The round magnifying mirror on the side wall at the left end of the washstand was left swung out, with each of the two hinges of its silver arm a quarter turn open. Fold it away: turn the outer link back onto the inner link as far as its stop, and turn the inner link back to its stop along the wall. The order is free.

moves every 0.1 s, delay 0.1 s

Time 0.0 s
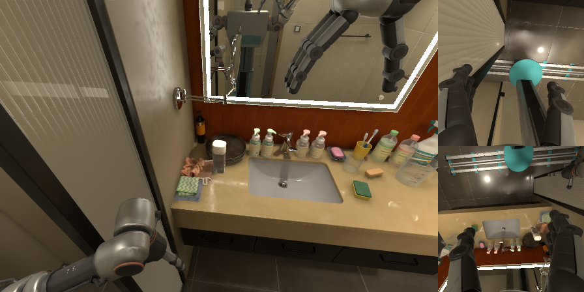C538 R550528326500600500401500510126t500425645i523574647m500574647r477574647e610486272 L456656308500600500599500490126t500576645i523426647m500426647r477426647e386628269

hold
B500495504
B500482515
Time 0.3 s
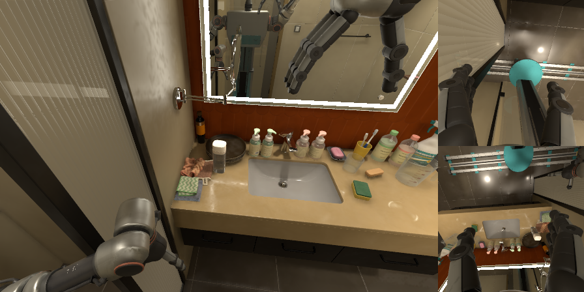C538 R550528326500600500401500510126t500425645i523574647m500574647r477574647e610486272 L456656308500600500599500490126t500576645i523426647m500426647r477426647e386628269

B500466529
B499454539
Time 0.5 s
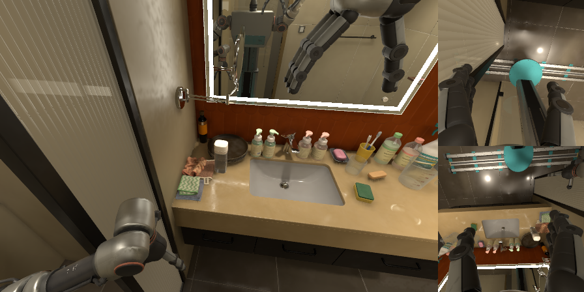C538 R550527326501600500401501510126t500425645i523574647m500574647r477574647e613486271 L457656307501600500599499490126t500576645i523426647m500426647r477426647e388628269

B497450542
B496455538
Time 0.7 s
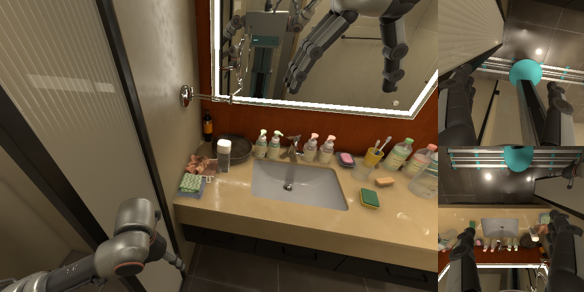C538 R550528326500600500401500510126t500425645i523574647m500574647r477574647e609486270 L456656307500600500599500490126t500576645i523426647m500426647r477426647e384628271

B496466529
B498482516
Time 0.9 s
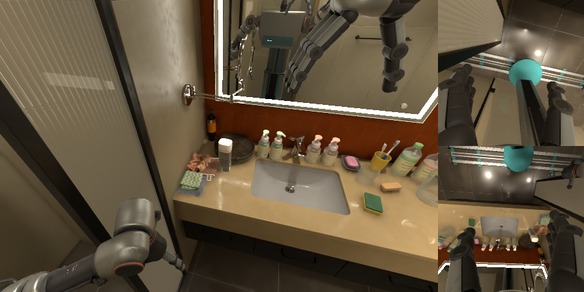C538 R549528326499600500401499510126t500425645i523574647m500574647r477574647e608487272 L455656308499600500599501490126t500576645i523426647m500426647r477426647e383628270

B500495509
B499499516
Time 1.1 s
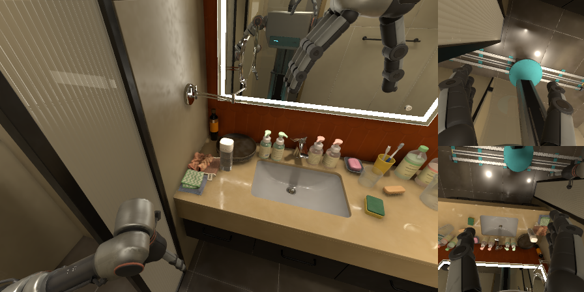C538 R549528326500600500401500510126t500425645i523574647m500574647r477574647e609487272 L456656308500600500599500490126t500576645i523426647m500426647r477426647e385628269

B499496532
B499491547
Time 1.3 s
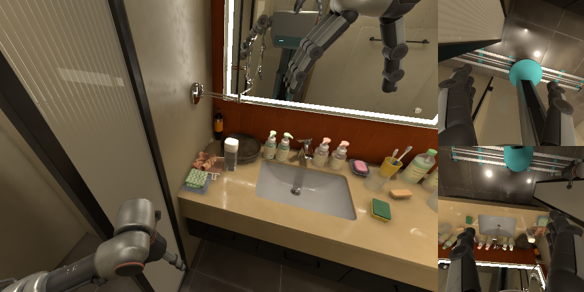C538 R550528326500600500401500510126t500425645i523574647m500574647r477574647e612486270 L456656307500600500599500490126t500576645i523426647m500426647r477426647e387628270

B497488558
B496486565
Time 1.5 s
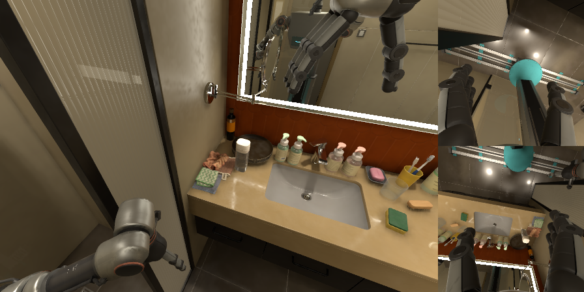C538 R550528326500600500401500510126t500425645i523574647m500574647r477574647e610486272 L456656307500600500599500490126t500576645i523426647m500426647r477426647e386628269

B496486567
B495487564
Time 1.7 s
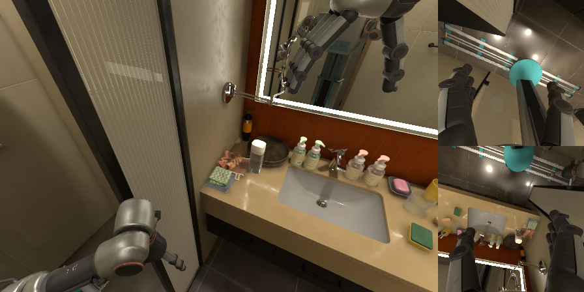C538 R550528326500600500401500510126t500425645i523574647m500574647r477574647e610486269 L456656308500600500599500490126t500576645i523426647m500426647r477426647e386628273

B495489557
B496491546
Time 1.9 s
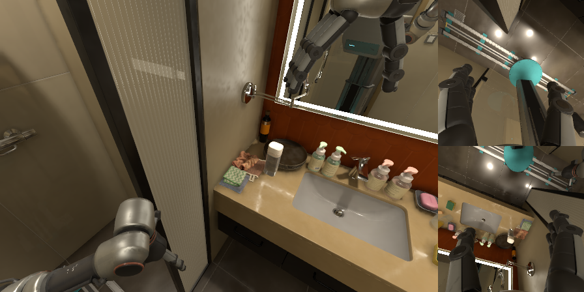C538 R550528326500600500401500510126t500425645i523574647m500574647r477574647e611486271 L456656307500600500599500490126t500576645i523426647m500426647r477426647e386628269

B496494531
B498497515
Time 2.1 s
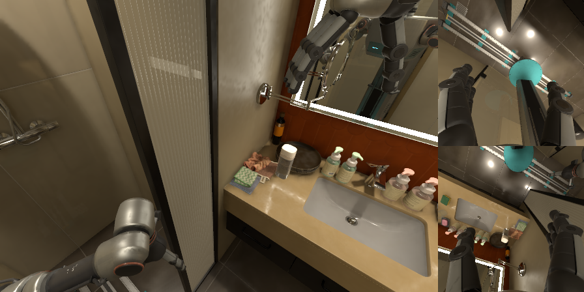C538 R550528326500600500401500510126t500425645i523574647m500574647r477574647e610486272 L456656308500600500599500490126t500576645i523426647m500426647r477426647e386628269

hold
hold
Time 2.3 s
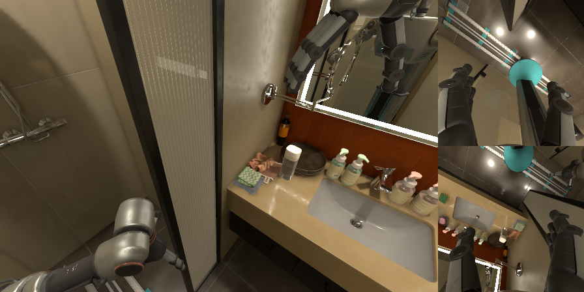C538 R550528326500600500401500510126t500425645i523574647m500574647r477574647e610486272 L456656308500600500599500490126t500576645i523426647m500426647r477426647e386628269

hold
hold
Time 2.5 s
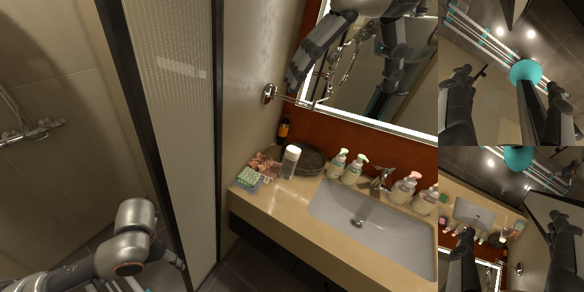C538 R550528326500600500401500510126t500425645i523574647m500574647r477574647e610486271 L456656307500600500599500490126t500576645i523426647m500426647r477426647e386628269

hold
hold
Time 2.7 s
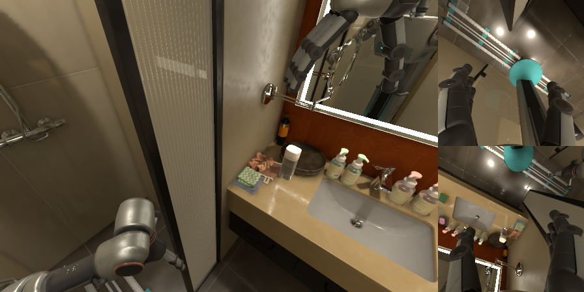C538 R550528326500600500401500510126t500425645i523574647m500574647r477574647e610486272 L456656308500600500599500490126t500576645i523426647m500426647r477426647e386628269

hold
hold
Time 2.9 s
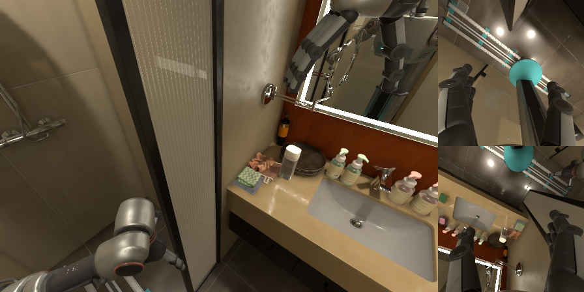C538 R550528326500600500401500510126t500425645i523574647m500574647r477574647e610486272 L456656308500600500599500490126t500576645i523426647m500426647r477426647e386628269

hold
R506506506503500499500
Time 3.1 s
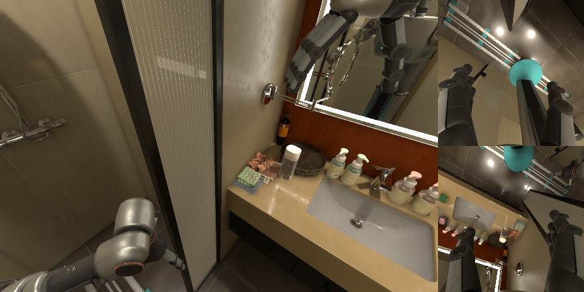C538 R550528326500600500401500510126t500425645i523574647m500574647r477574647e610486272 L456656307500600500599500490126t500576645i523426647m500426647r477426647e386628269

R515513512507500498500
R524519518511500498500
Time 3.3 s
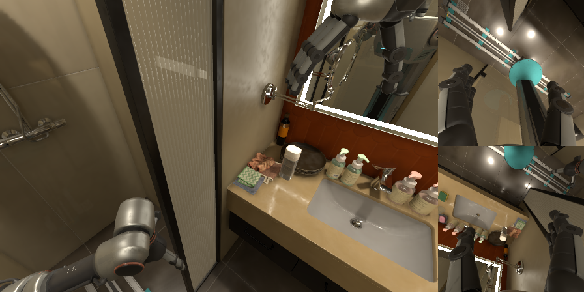C538 R552530328501600503401501510126t500425645i523574647m500574647r477574647e611487271 L456656308500600500599500490126t500576645i523426647m500426647r477426647e386628269

R530524524515500498500
R533527528517499497500
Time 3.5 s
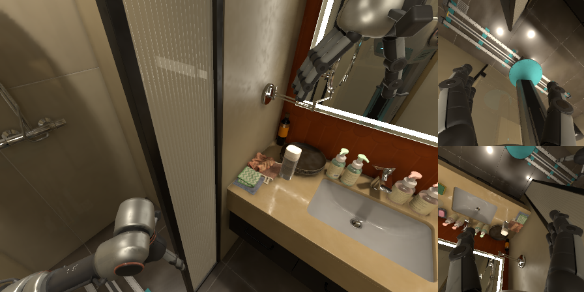C538 R557534333503599513401501511126t500425645i523574647m500574647r477574647e615489270 L456656308500600500599500490126t500576645i523426647m500426647r477426647e386628269

R534527529517499496500e526517493
R533526529518500496500e527522496
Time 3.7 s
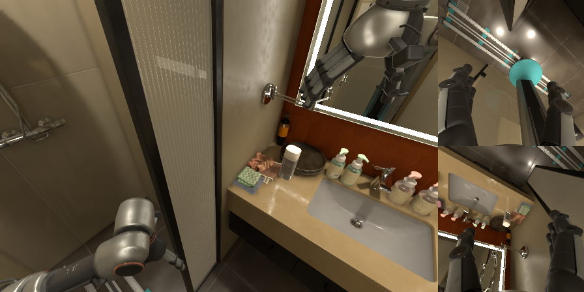C538 R566542342505596528401502510126t500425645i523574647m500574647r477574647e623494268 L456656308500600500599500490126t500576645i523426647m500426647r477426647e385628269

R533526529519500496500
R533525530519500496500
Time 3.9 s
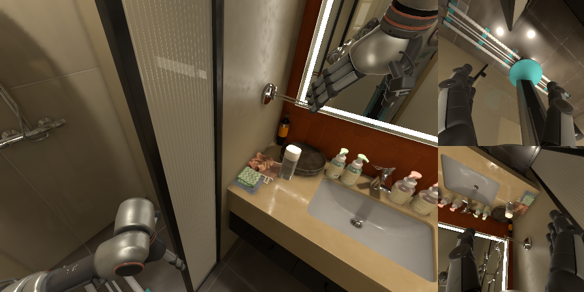C538 R574548348508591542401504511126t500425645i523574647m500574647r477574647e629499267 L456656307500600500599500490126t500576645i523426647m500426647r477426647e386628269

R533525529518499496500
R532524529518499496500e522524495
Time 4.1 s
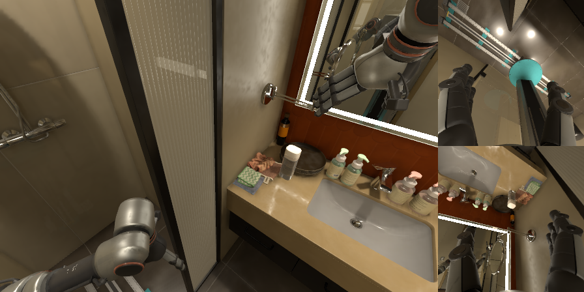C538 R581553355510584553401505511126t500425645i523574647m500574647r477574647e634503265 L456656308500600500599500490126t500576645i523426647m500426647r477426647e386628269

R532522529519500496500e522528497
R532521530519500496500e519527498
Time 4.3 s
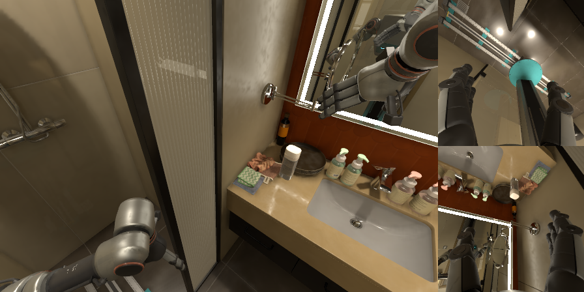C538 R588558362512575565401506511126t500425645i523574647m500574647r477574647e639509265 L456656308500600500599500490126t500576645i523426647m500426647r477426647e386628269

R531521530518500496500e519531499
R530520529518500496500e517532500
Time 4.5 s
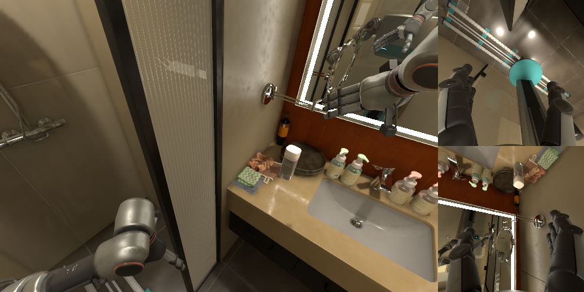C538 R595562369514566574401507512126t500425645i523574647m500574647r477574647e643515265 L456656308500600500599500490126t500576645i523426647m500426647r477426647e386628269

R530519529519500496500e516534500
R529517529519499496500e514533501
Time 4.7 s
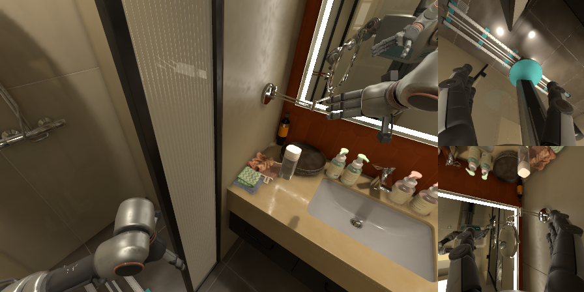C538 R602566376515554583401508513126t500425645i523574647m500574647r477574647e646522265 L456656308500600500599500490126t500576645i523426647m500426647r477426647e386628269

R528516528519499496500e513536501
R526514526518500496500e510539504
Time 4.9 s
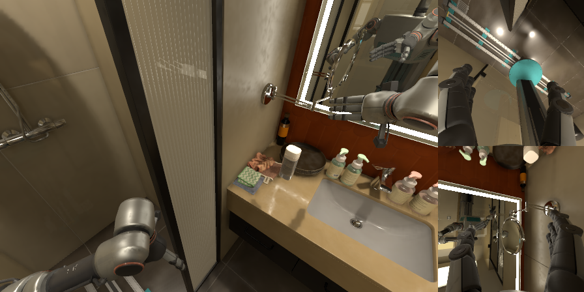C538 R608569382516542589401509513126t500425645i523574647m500574647r477574647e649530266 L456656308500600500599500490126t500576645i523426647m500426647r477426647e386628269

R524512523515500497500e508537503
R517508517511500498500e505527502
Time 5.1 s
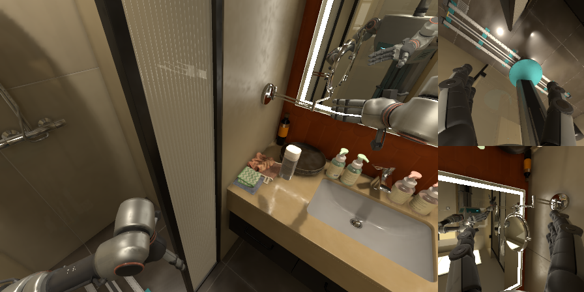C538 R613572388517531594401510514126t500425645i523574647m500574647r477574647e650538266 L456656308500600500599500490126t500576645i523426647m500426647r477426647e386628269

R510505510508500498500e503518501
R504502505
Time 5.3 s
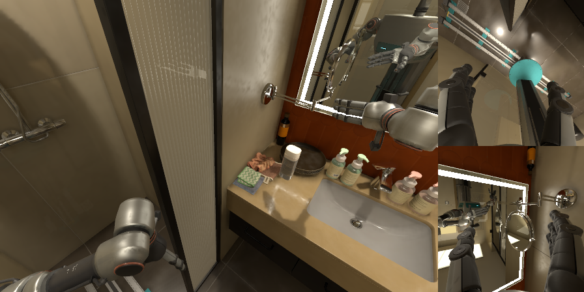C538 R615573390517525595402510515126t500425645i523574647m500574647r477574647e651542266 L456656307500600500599500490126t500576645i523426647m500426647r477426647e386628269

hold
hold
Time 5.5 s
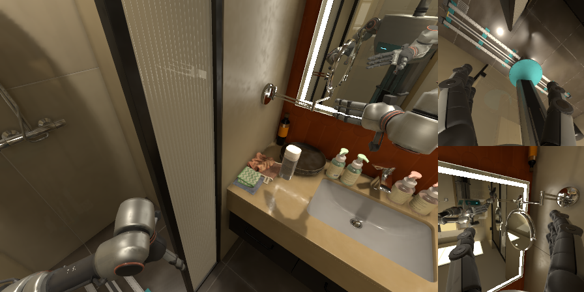C538 R615573391517524596402510515126t500425645i523574647m500574647r477574647e651543267 L456656308500600500599500490126t500576645i523426647m500426647r477426647e386628269

hold
R501500500
hold
R501500500
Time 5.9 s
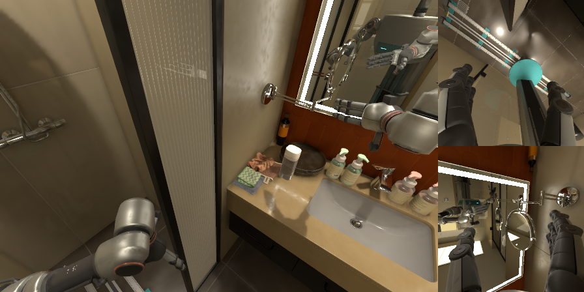C538 R616573391517524596402510515126t500425645i523574647m500574647r477574647e651543266 L456656308500600500599500490126t500576645i523426647m500426647r477426647e386628269

R501500500
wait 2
R506503508500501499500e498506506
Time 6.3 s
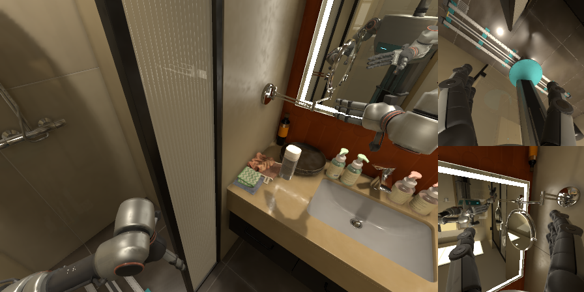C538 R616573391517524595402511515126t500425645i523574647m500574647r477574647e651543266 L456656308500600500599500490126t500576645i523426647m500426647r477426647e386628269

R512506517499503498500e496510511
R517510526498504496500e493514517
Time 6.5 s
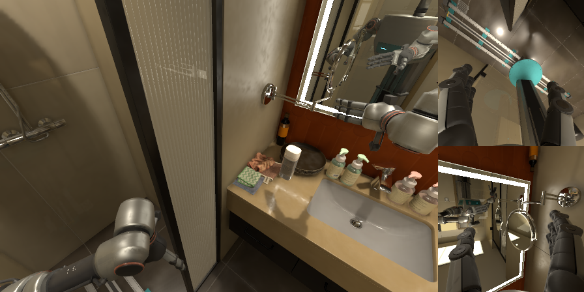C538 R618574393519524595402512516126t500425645i523574647m500574647r477574647e650545269 L456656308500600500599500490126t500576645i523426647m500426647r477426647e386628269

R521514534497504495500
R524518538497505494500
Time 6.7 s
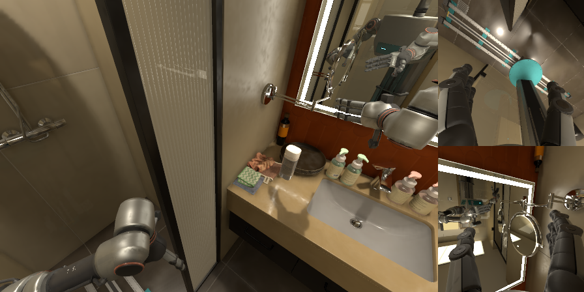C538 R622576400522526594403515519126t500425645i523574647m500574647r477574647e648548274 L456656308500600500599500490126t500576645i523426647m500426647r477426647e386628269

R526518540497506493500
R526518541497506492500e475504535
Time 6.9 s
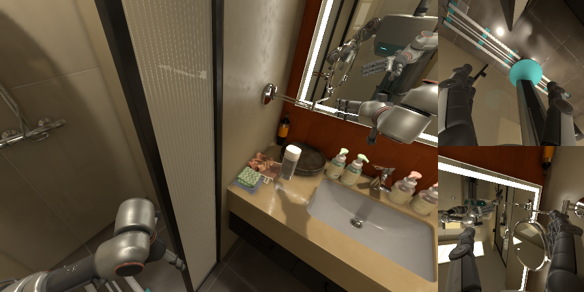C538 R627581408527527592405520522126t500425645i523574647m500574647r477574647e643549281 L456656308500600500599500490126t500576645i523426647m500426647r477426647e386628269

R527516541497506492500e470501538
R527512540497505494500
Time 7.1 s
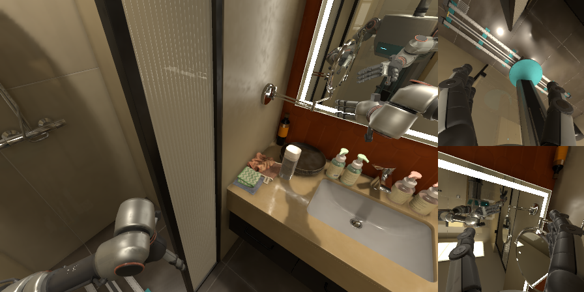C538 R633585418533527590407526526126t500425645i523574647m500574647r477574647e637550289 L456656308500600500599500490126t500576645i523426647m500426647r477426647e386628269

R525508538498504495500
R521504531
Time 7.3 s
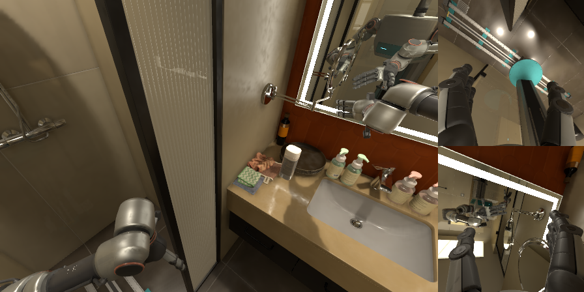C538 R640587426537528589409531528126t500425645i523574647m500574647r477574647e629551296 L456656307500600500599500490126t500576645i523426647m500426647r477426647e386628269

R515502524e472503524
R508499521
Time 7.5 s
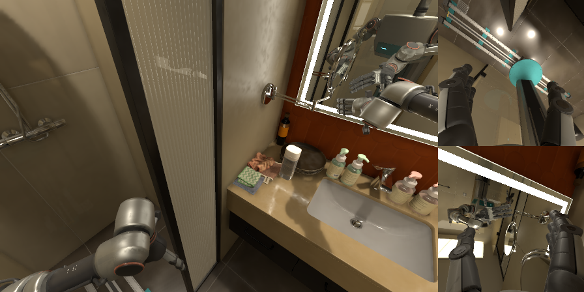C538 R644588433539528588410532529126t500425645i523574647m500574647r477574647e623552301 L456656307500600500599500490126t500576645i523426647m500426647r477426647e386627269

R500497520
R490499514
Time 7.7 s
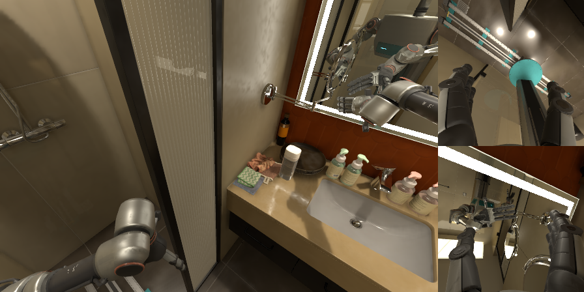C538 R645588437539527588410532529126t500425645i523574647m500574647r477574647e617554306 L456656308500600500599500490126t500576645i523426647m500426647r477426647e386628269

R483499508500501500500
R480500499
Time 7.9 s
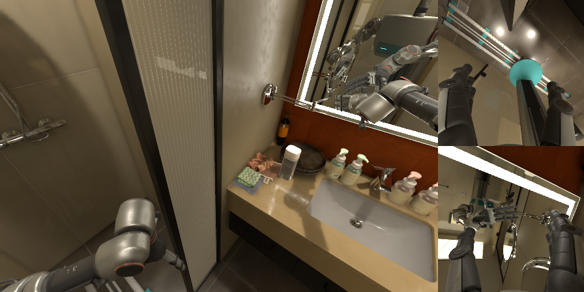C538 R642588440539527588410532530126t500425645i523574647m500574647r477574647e614554307 L456657307500600500599500490126t500576645i523426647m500426647r477426647e386628269

R479499492500501500500
R477499488500503500500e508489493
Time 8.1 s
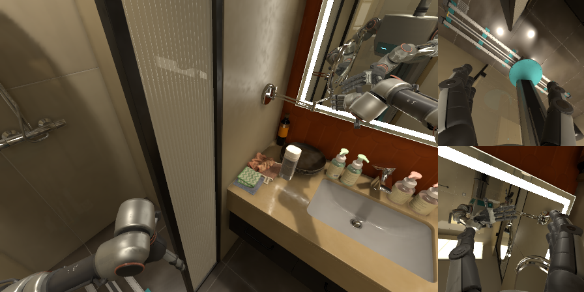C538 R638588439540527588410533530126t500425645i523574647m500574647r477572647e616552306 L456657307500600500599500490126t500576645i523426647m500426647r477426647e386628269

R469499487500503500500e505488496
R460499486500504500500r500503499
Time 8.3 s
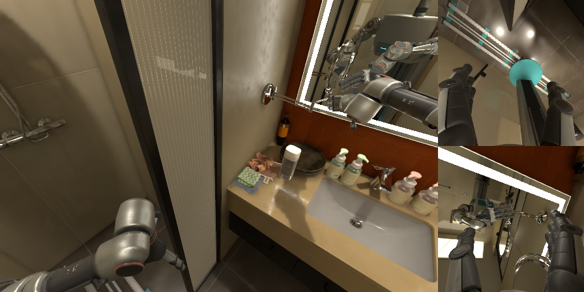C538 R634588437541527587411532532126t500425645i523574647m500574647r477572648e616551306 L456656308500600500599500490126t500576645i523426647m500426647r477426647e385628269

R453499486500505500500r500504498
R450499488500505500500
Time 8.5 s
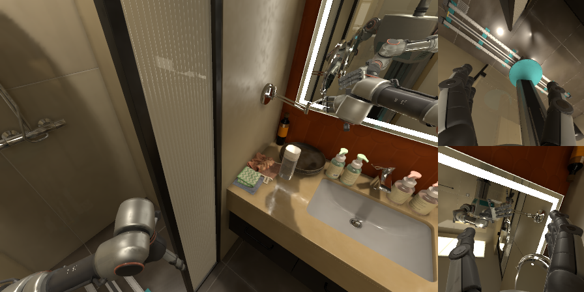C538 R626588434543527586412532534126t500425645i523574647m500574647r477571648e617549305 L456656308500600500599500490126t500576645i523426647m500426647r477426647e385628269

R450500490500505500500r500504498e482493509
R450500493500505500500r500504498
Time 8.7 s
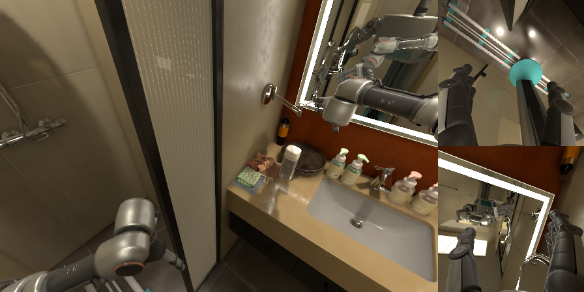C538 R613588430547527584413532538126t500424645i523574647m500574647r477573647e613547307 L456656308500600500599500490126t500576645i523426647m500426647r477426647e386628269

R449500497499505500500r500504498
R449500501499505500500
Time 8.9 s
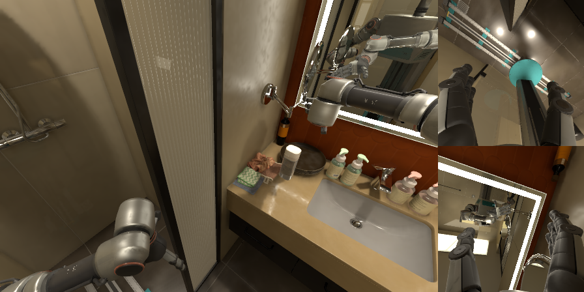C538 R602588429550527582415532542126t500424645i523574647m500574647r477573647e607547310 L456656308500600500599500490126t500576645i523426647m500426647r477426647e386628269

R451500504500505500500
R458501507500504500500r500503499
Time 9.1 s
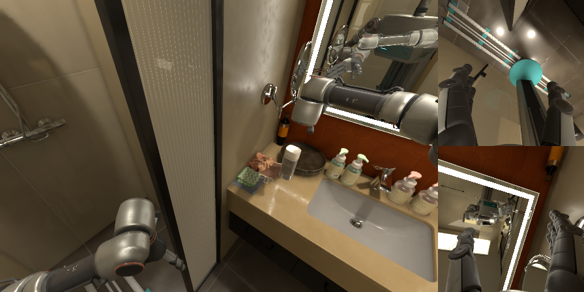C538 R595587429553527581416533544126t500424645i523574647m500574647r477574646e603547312 L456656308500600500599500490126t500576645i523426647m500426647r477426647e386628269

R466501508500504500500
R475500508500503500500
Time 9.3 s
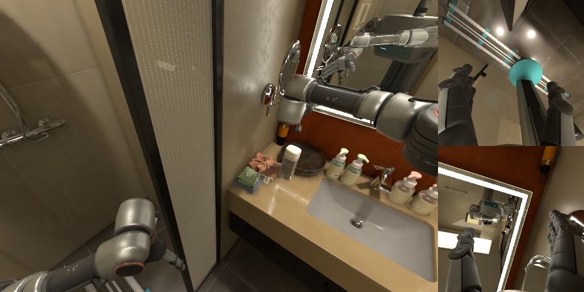C538 R584588431556527578418532547126t500425645i523574647m500574647r477575646e591549316 L456656308500600500599500490126t500576645i523426647m500426647r477426647e386628269

R481500507500502500500
R486500507r500501500
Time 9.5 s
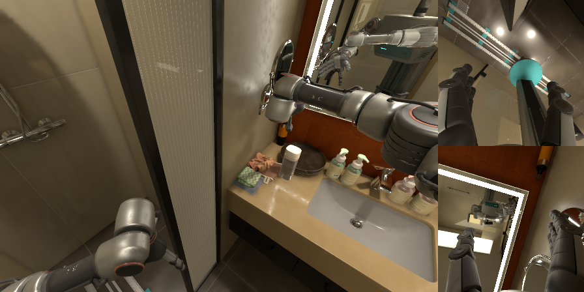C538 R579588432558527577419532549126t500425645i523574647m500574647r477575646e585550318 L456656308500600500599500490126t500576645i523426647m500426647r477426647e386628269

R488500506500501500500
R489500506
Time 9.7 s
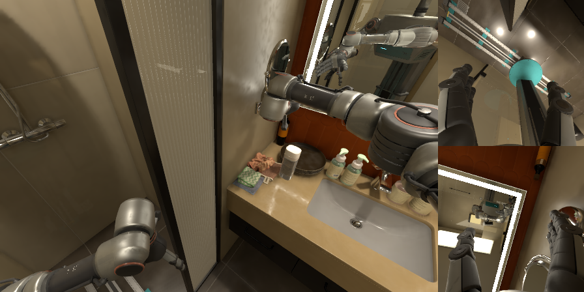C538 R576588434558527577420532550126t500425645i523574647m500574647r477575646e581551318 L456656308500600500599500490126t500576645i523426647m500426647r477426647e386628269

R490500505500501500500r500501500
R495500503r500501500
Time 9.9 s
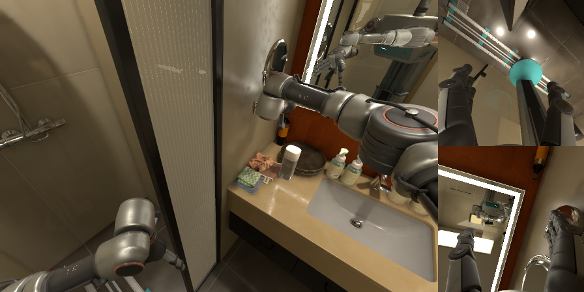C538 R574588435559527576420532551126t500424645i523574647m500574647r477574647e577552319 L456656308500600500599500490126t500576645i523426647m500426647r477426647e386628269

hold
Rr500504498
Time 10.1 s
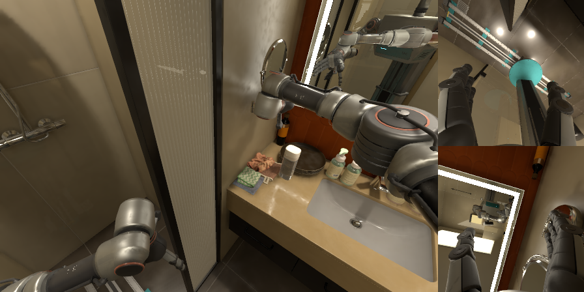C538 R573588435559527576420532551126t500424645i523574647m500574647r477572648e577552319 L456656308500600500599500490126t500576645i523426647m500426647r477426647e385628269

Rr500504497
R499500500r500505497
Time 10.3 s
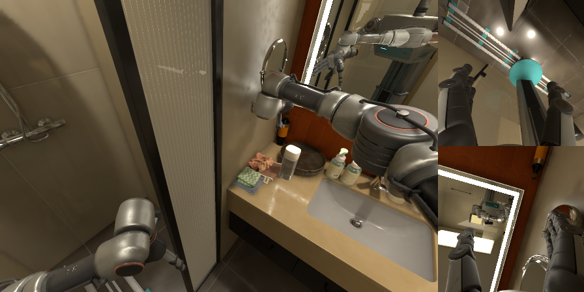C538 R573588435559527576420532551126t500424645i523574647m500574647r477571648e577552319 L456656308500600500599500490126t500576645i523426647m500426647r477426647e385628269

R504500494r500507496
R511500487499500499500r500508496e524491495
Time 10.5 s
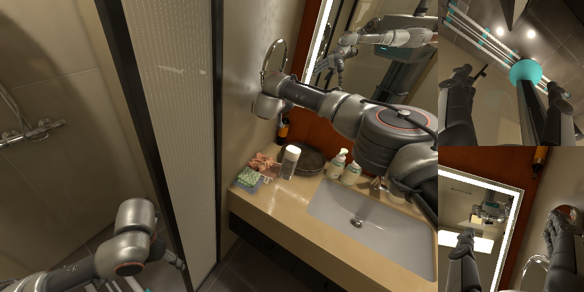C538 R574588434559527576420532551126t500424645i523574647m500574647r477573647e579551319 L456656307500600500599500490126t500576645i523426647m500426647r477426647e386628269

R519500476498499497500r500505498e537485492
R525500467496499496500r500499501
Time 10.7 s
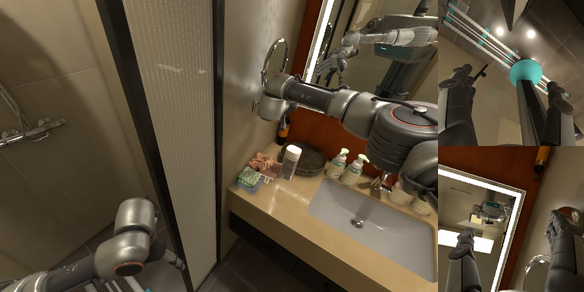C538 R578587429559527576420535550126t500424645i523574647m500574647r477577645e588548317 L456656307500600500599500490126t500576645i523426647m500426647r477426647e386628269

R525500462495499495500
R521500461496498495500r500497502
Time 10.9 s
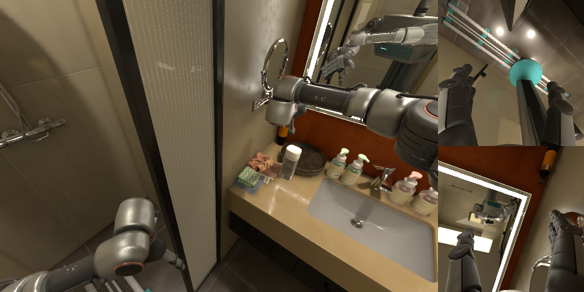C538 R583587421559527576421539547126t500425645i523574647m500574647r477576646e597544314 L456656308500600500599500490126t500576645i523426647m500426647r477426647e385628269

R516500460496498495500r500498501
R513500462496499496500
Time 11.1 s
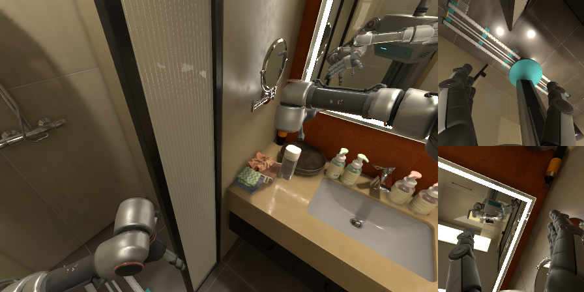C538 R587587412558527577422544544126t500424645i523574647m500574647r477575647e606541310 L456656308500600500599500490126t500576645i523426647m500426647r477426647e385628269

R509500470497500497500e520489488
R506500479498500498500
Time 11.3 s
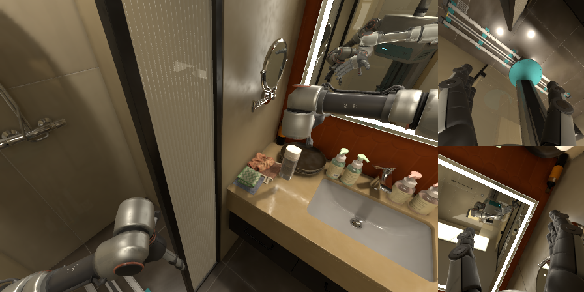C538 R589587405558527576422546543126t500424645i523574647m500574647r477574647e611539307 L456656308500600500599500490126t500576645i523426647m500426647r477426647e386628269

R503501489
R501500498
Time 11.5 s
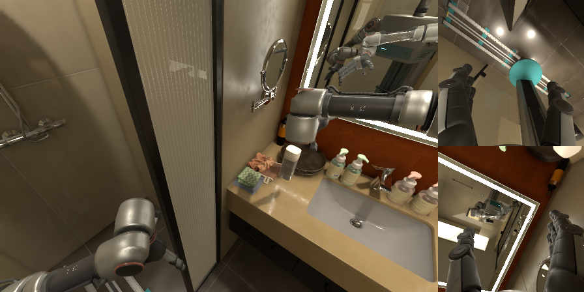C538 R590588403558527576423547542126t500424645i523574647m500574647r477574647e613538306 L456656308500600500599500490126t500576645i523426647m500426647r477426647e386628269

hold
hold
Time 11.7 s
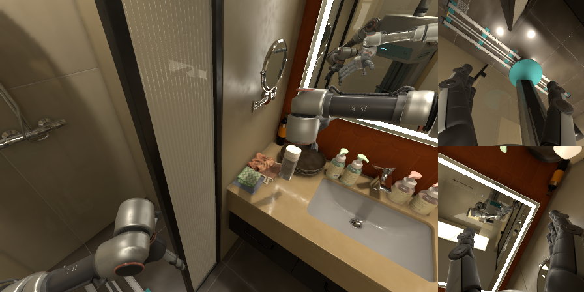C538 R590588403559528576423547542126t500424645i523574647m500574647r477574647e613538306 L456656308500600500599500490126t500576645i523426647m500426647r477426647e386628269

hold
hold
R500500499
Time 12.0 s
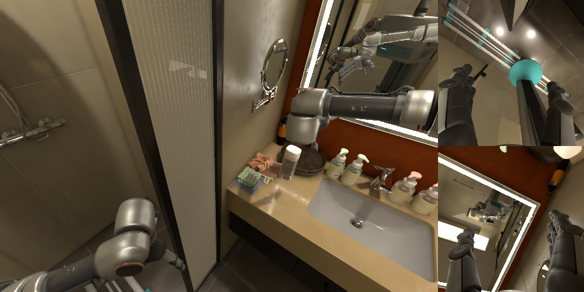C538 R590588403559528576423547543126t500424645i523574647m500574647r477574647e613538306 L456656308500600500599500490126t500576645i523426647m500426647r477426647e386628269

R499500499
hold
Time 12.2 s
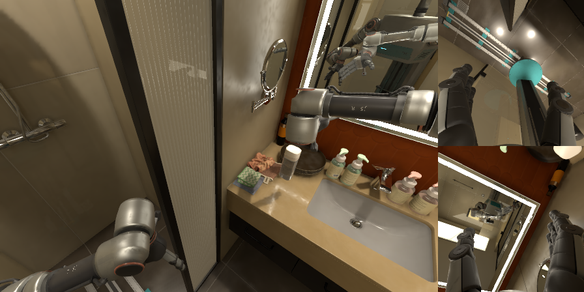C538 R590588402559528576423547543126t500424645i523574647m500574647r477574647e612538306 L456656308500600500599500490126t500576645i523426647m500426647r477426647e386628269

hold
hold
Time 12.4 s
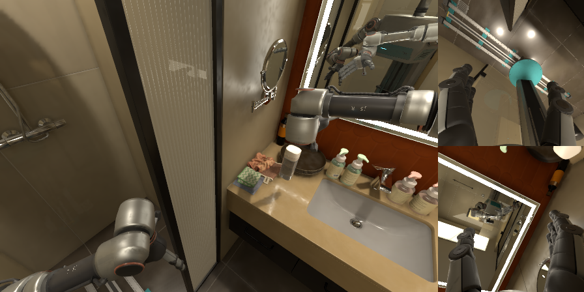C538 R590588402559528576423547543126t500424645i523574647m500574647r477574647e613538306 L456656308500600500599500490126t500576645i523426647m500426647r477426647e386628269

hold
hold
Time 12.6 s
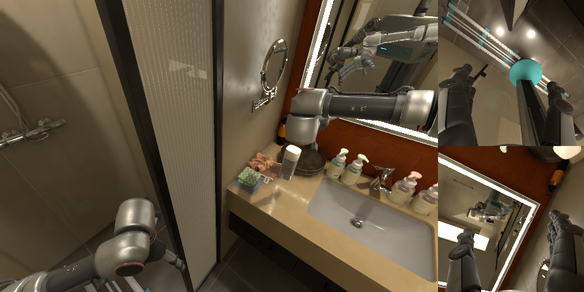C538 R590588402559528576423547543126t500424645i523574647m500574647r477574647e613538306 L456656308500600500599500490126t500576645i523426647m500426647r477426647e386628269

hold
hold
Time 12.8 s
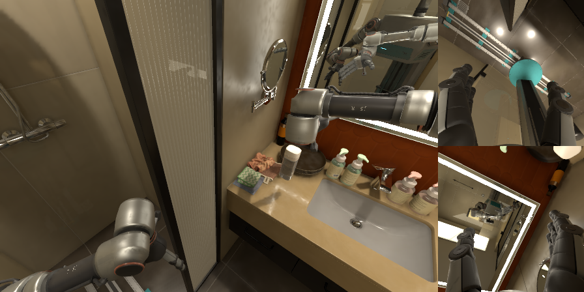C538 R590588402559528576423547543126t500424645i523574647m500574647r477574647e612538306 L456656308500600500599500490126t500576645i523426647m500426647r477426647e386628269

hold
hold
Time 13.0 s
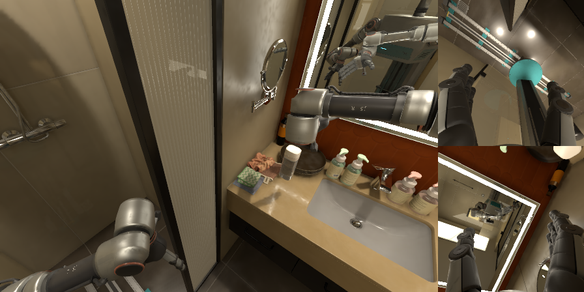C538 R590588402559528576423547543126t500424645i523574647m500574647r477574647e612538306 L456656308500600500599500490126t500576645i523426647m500426647r477426647e386628269

done
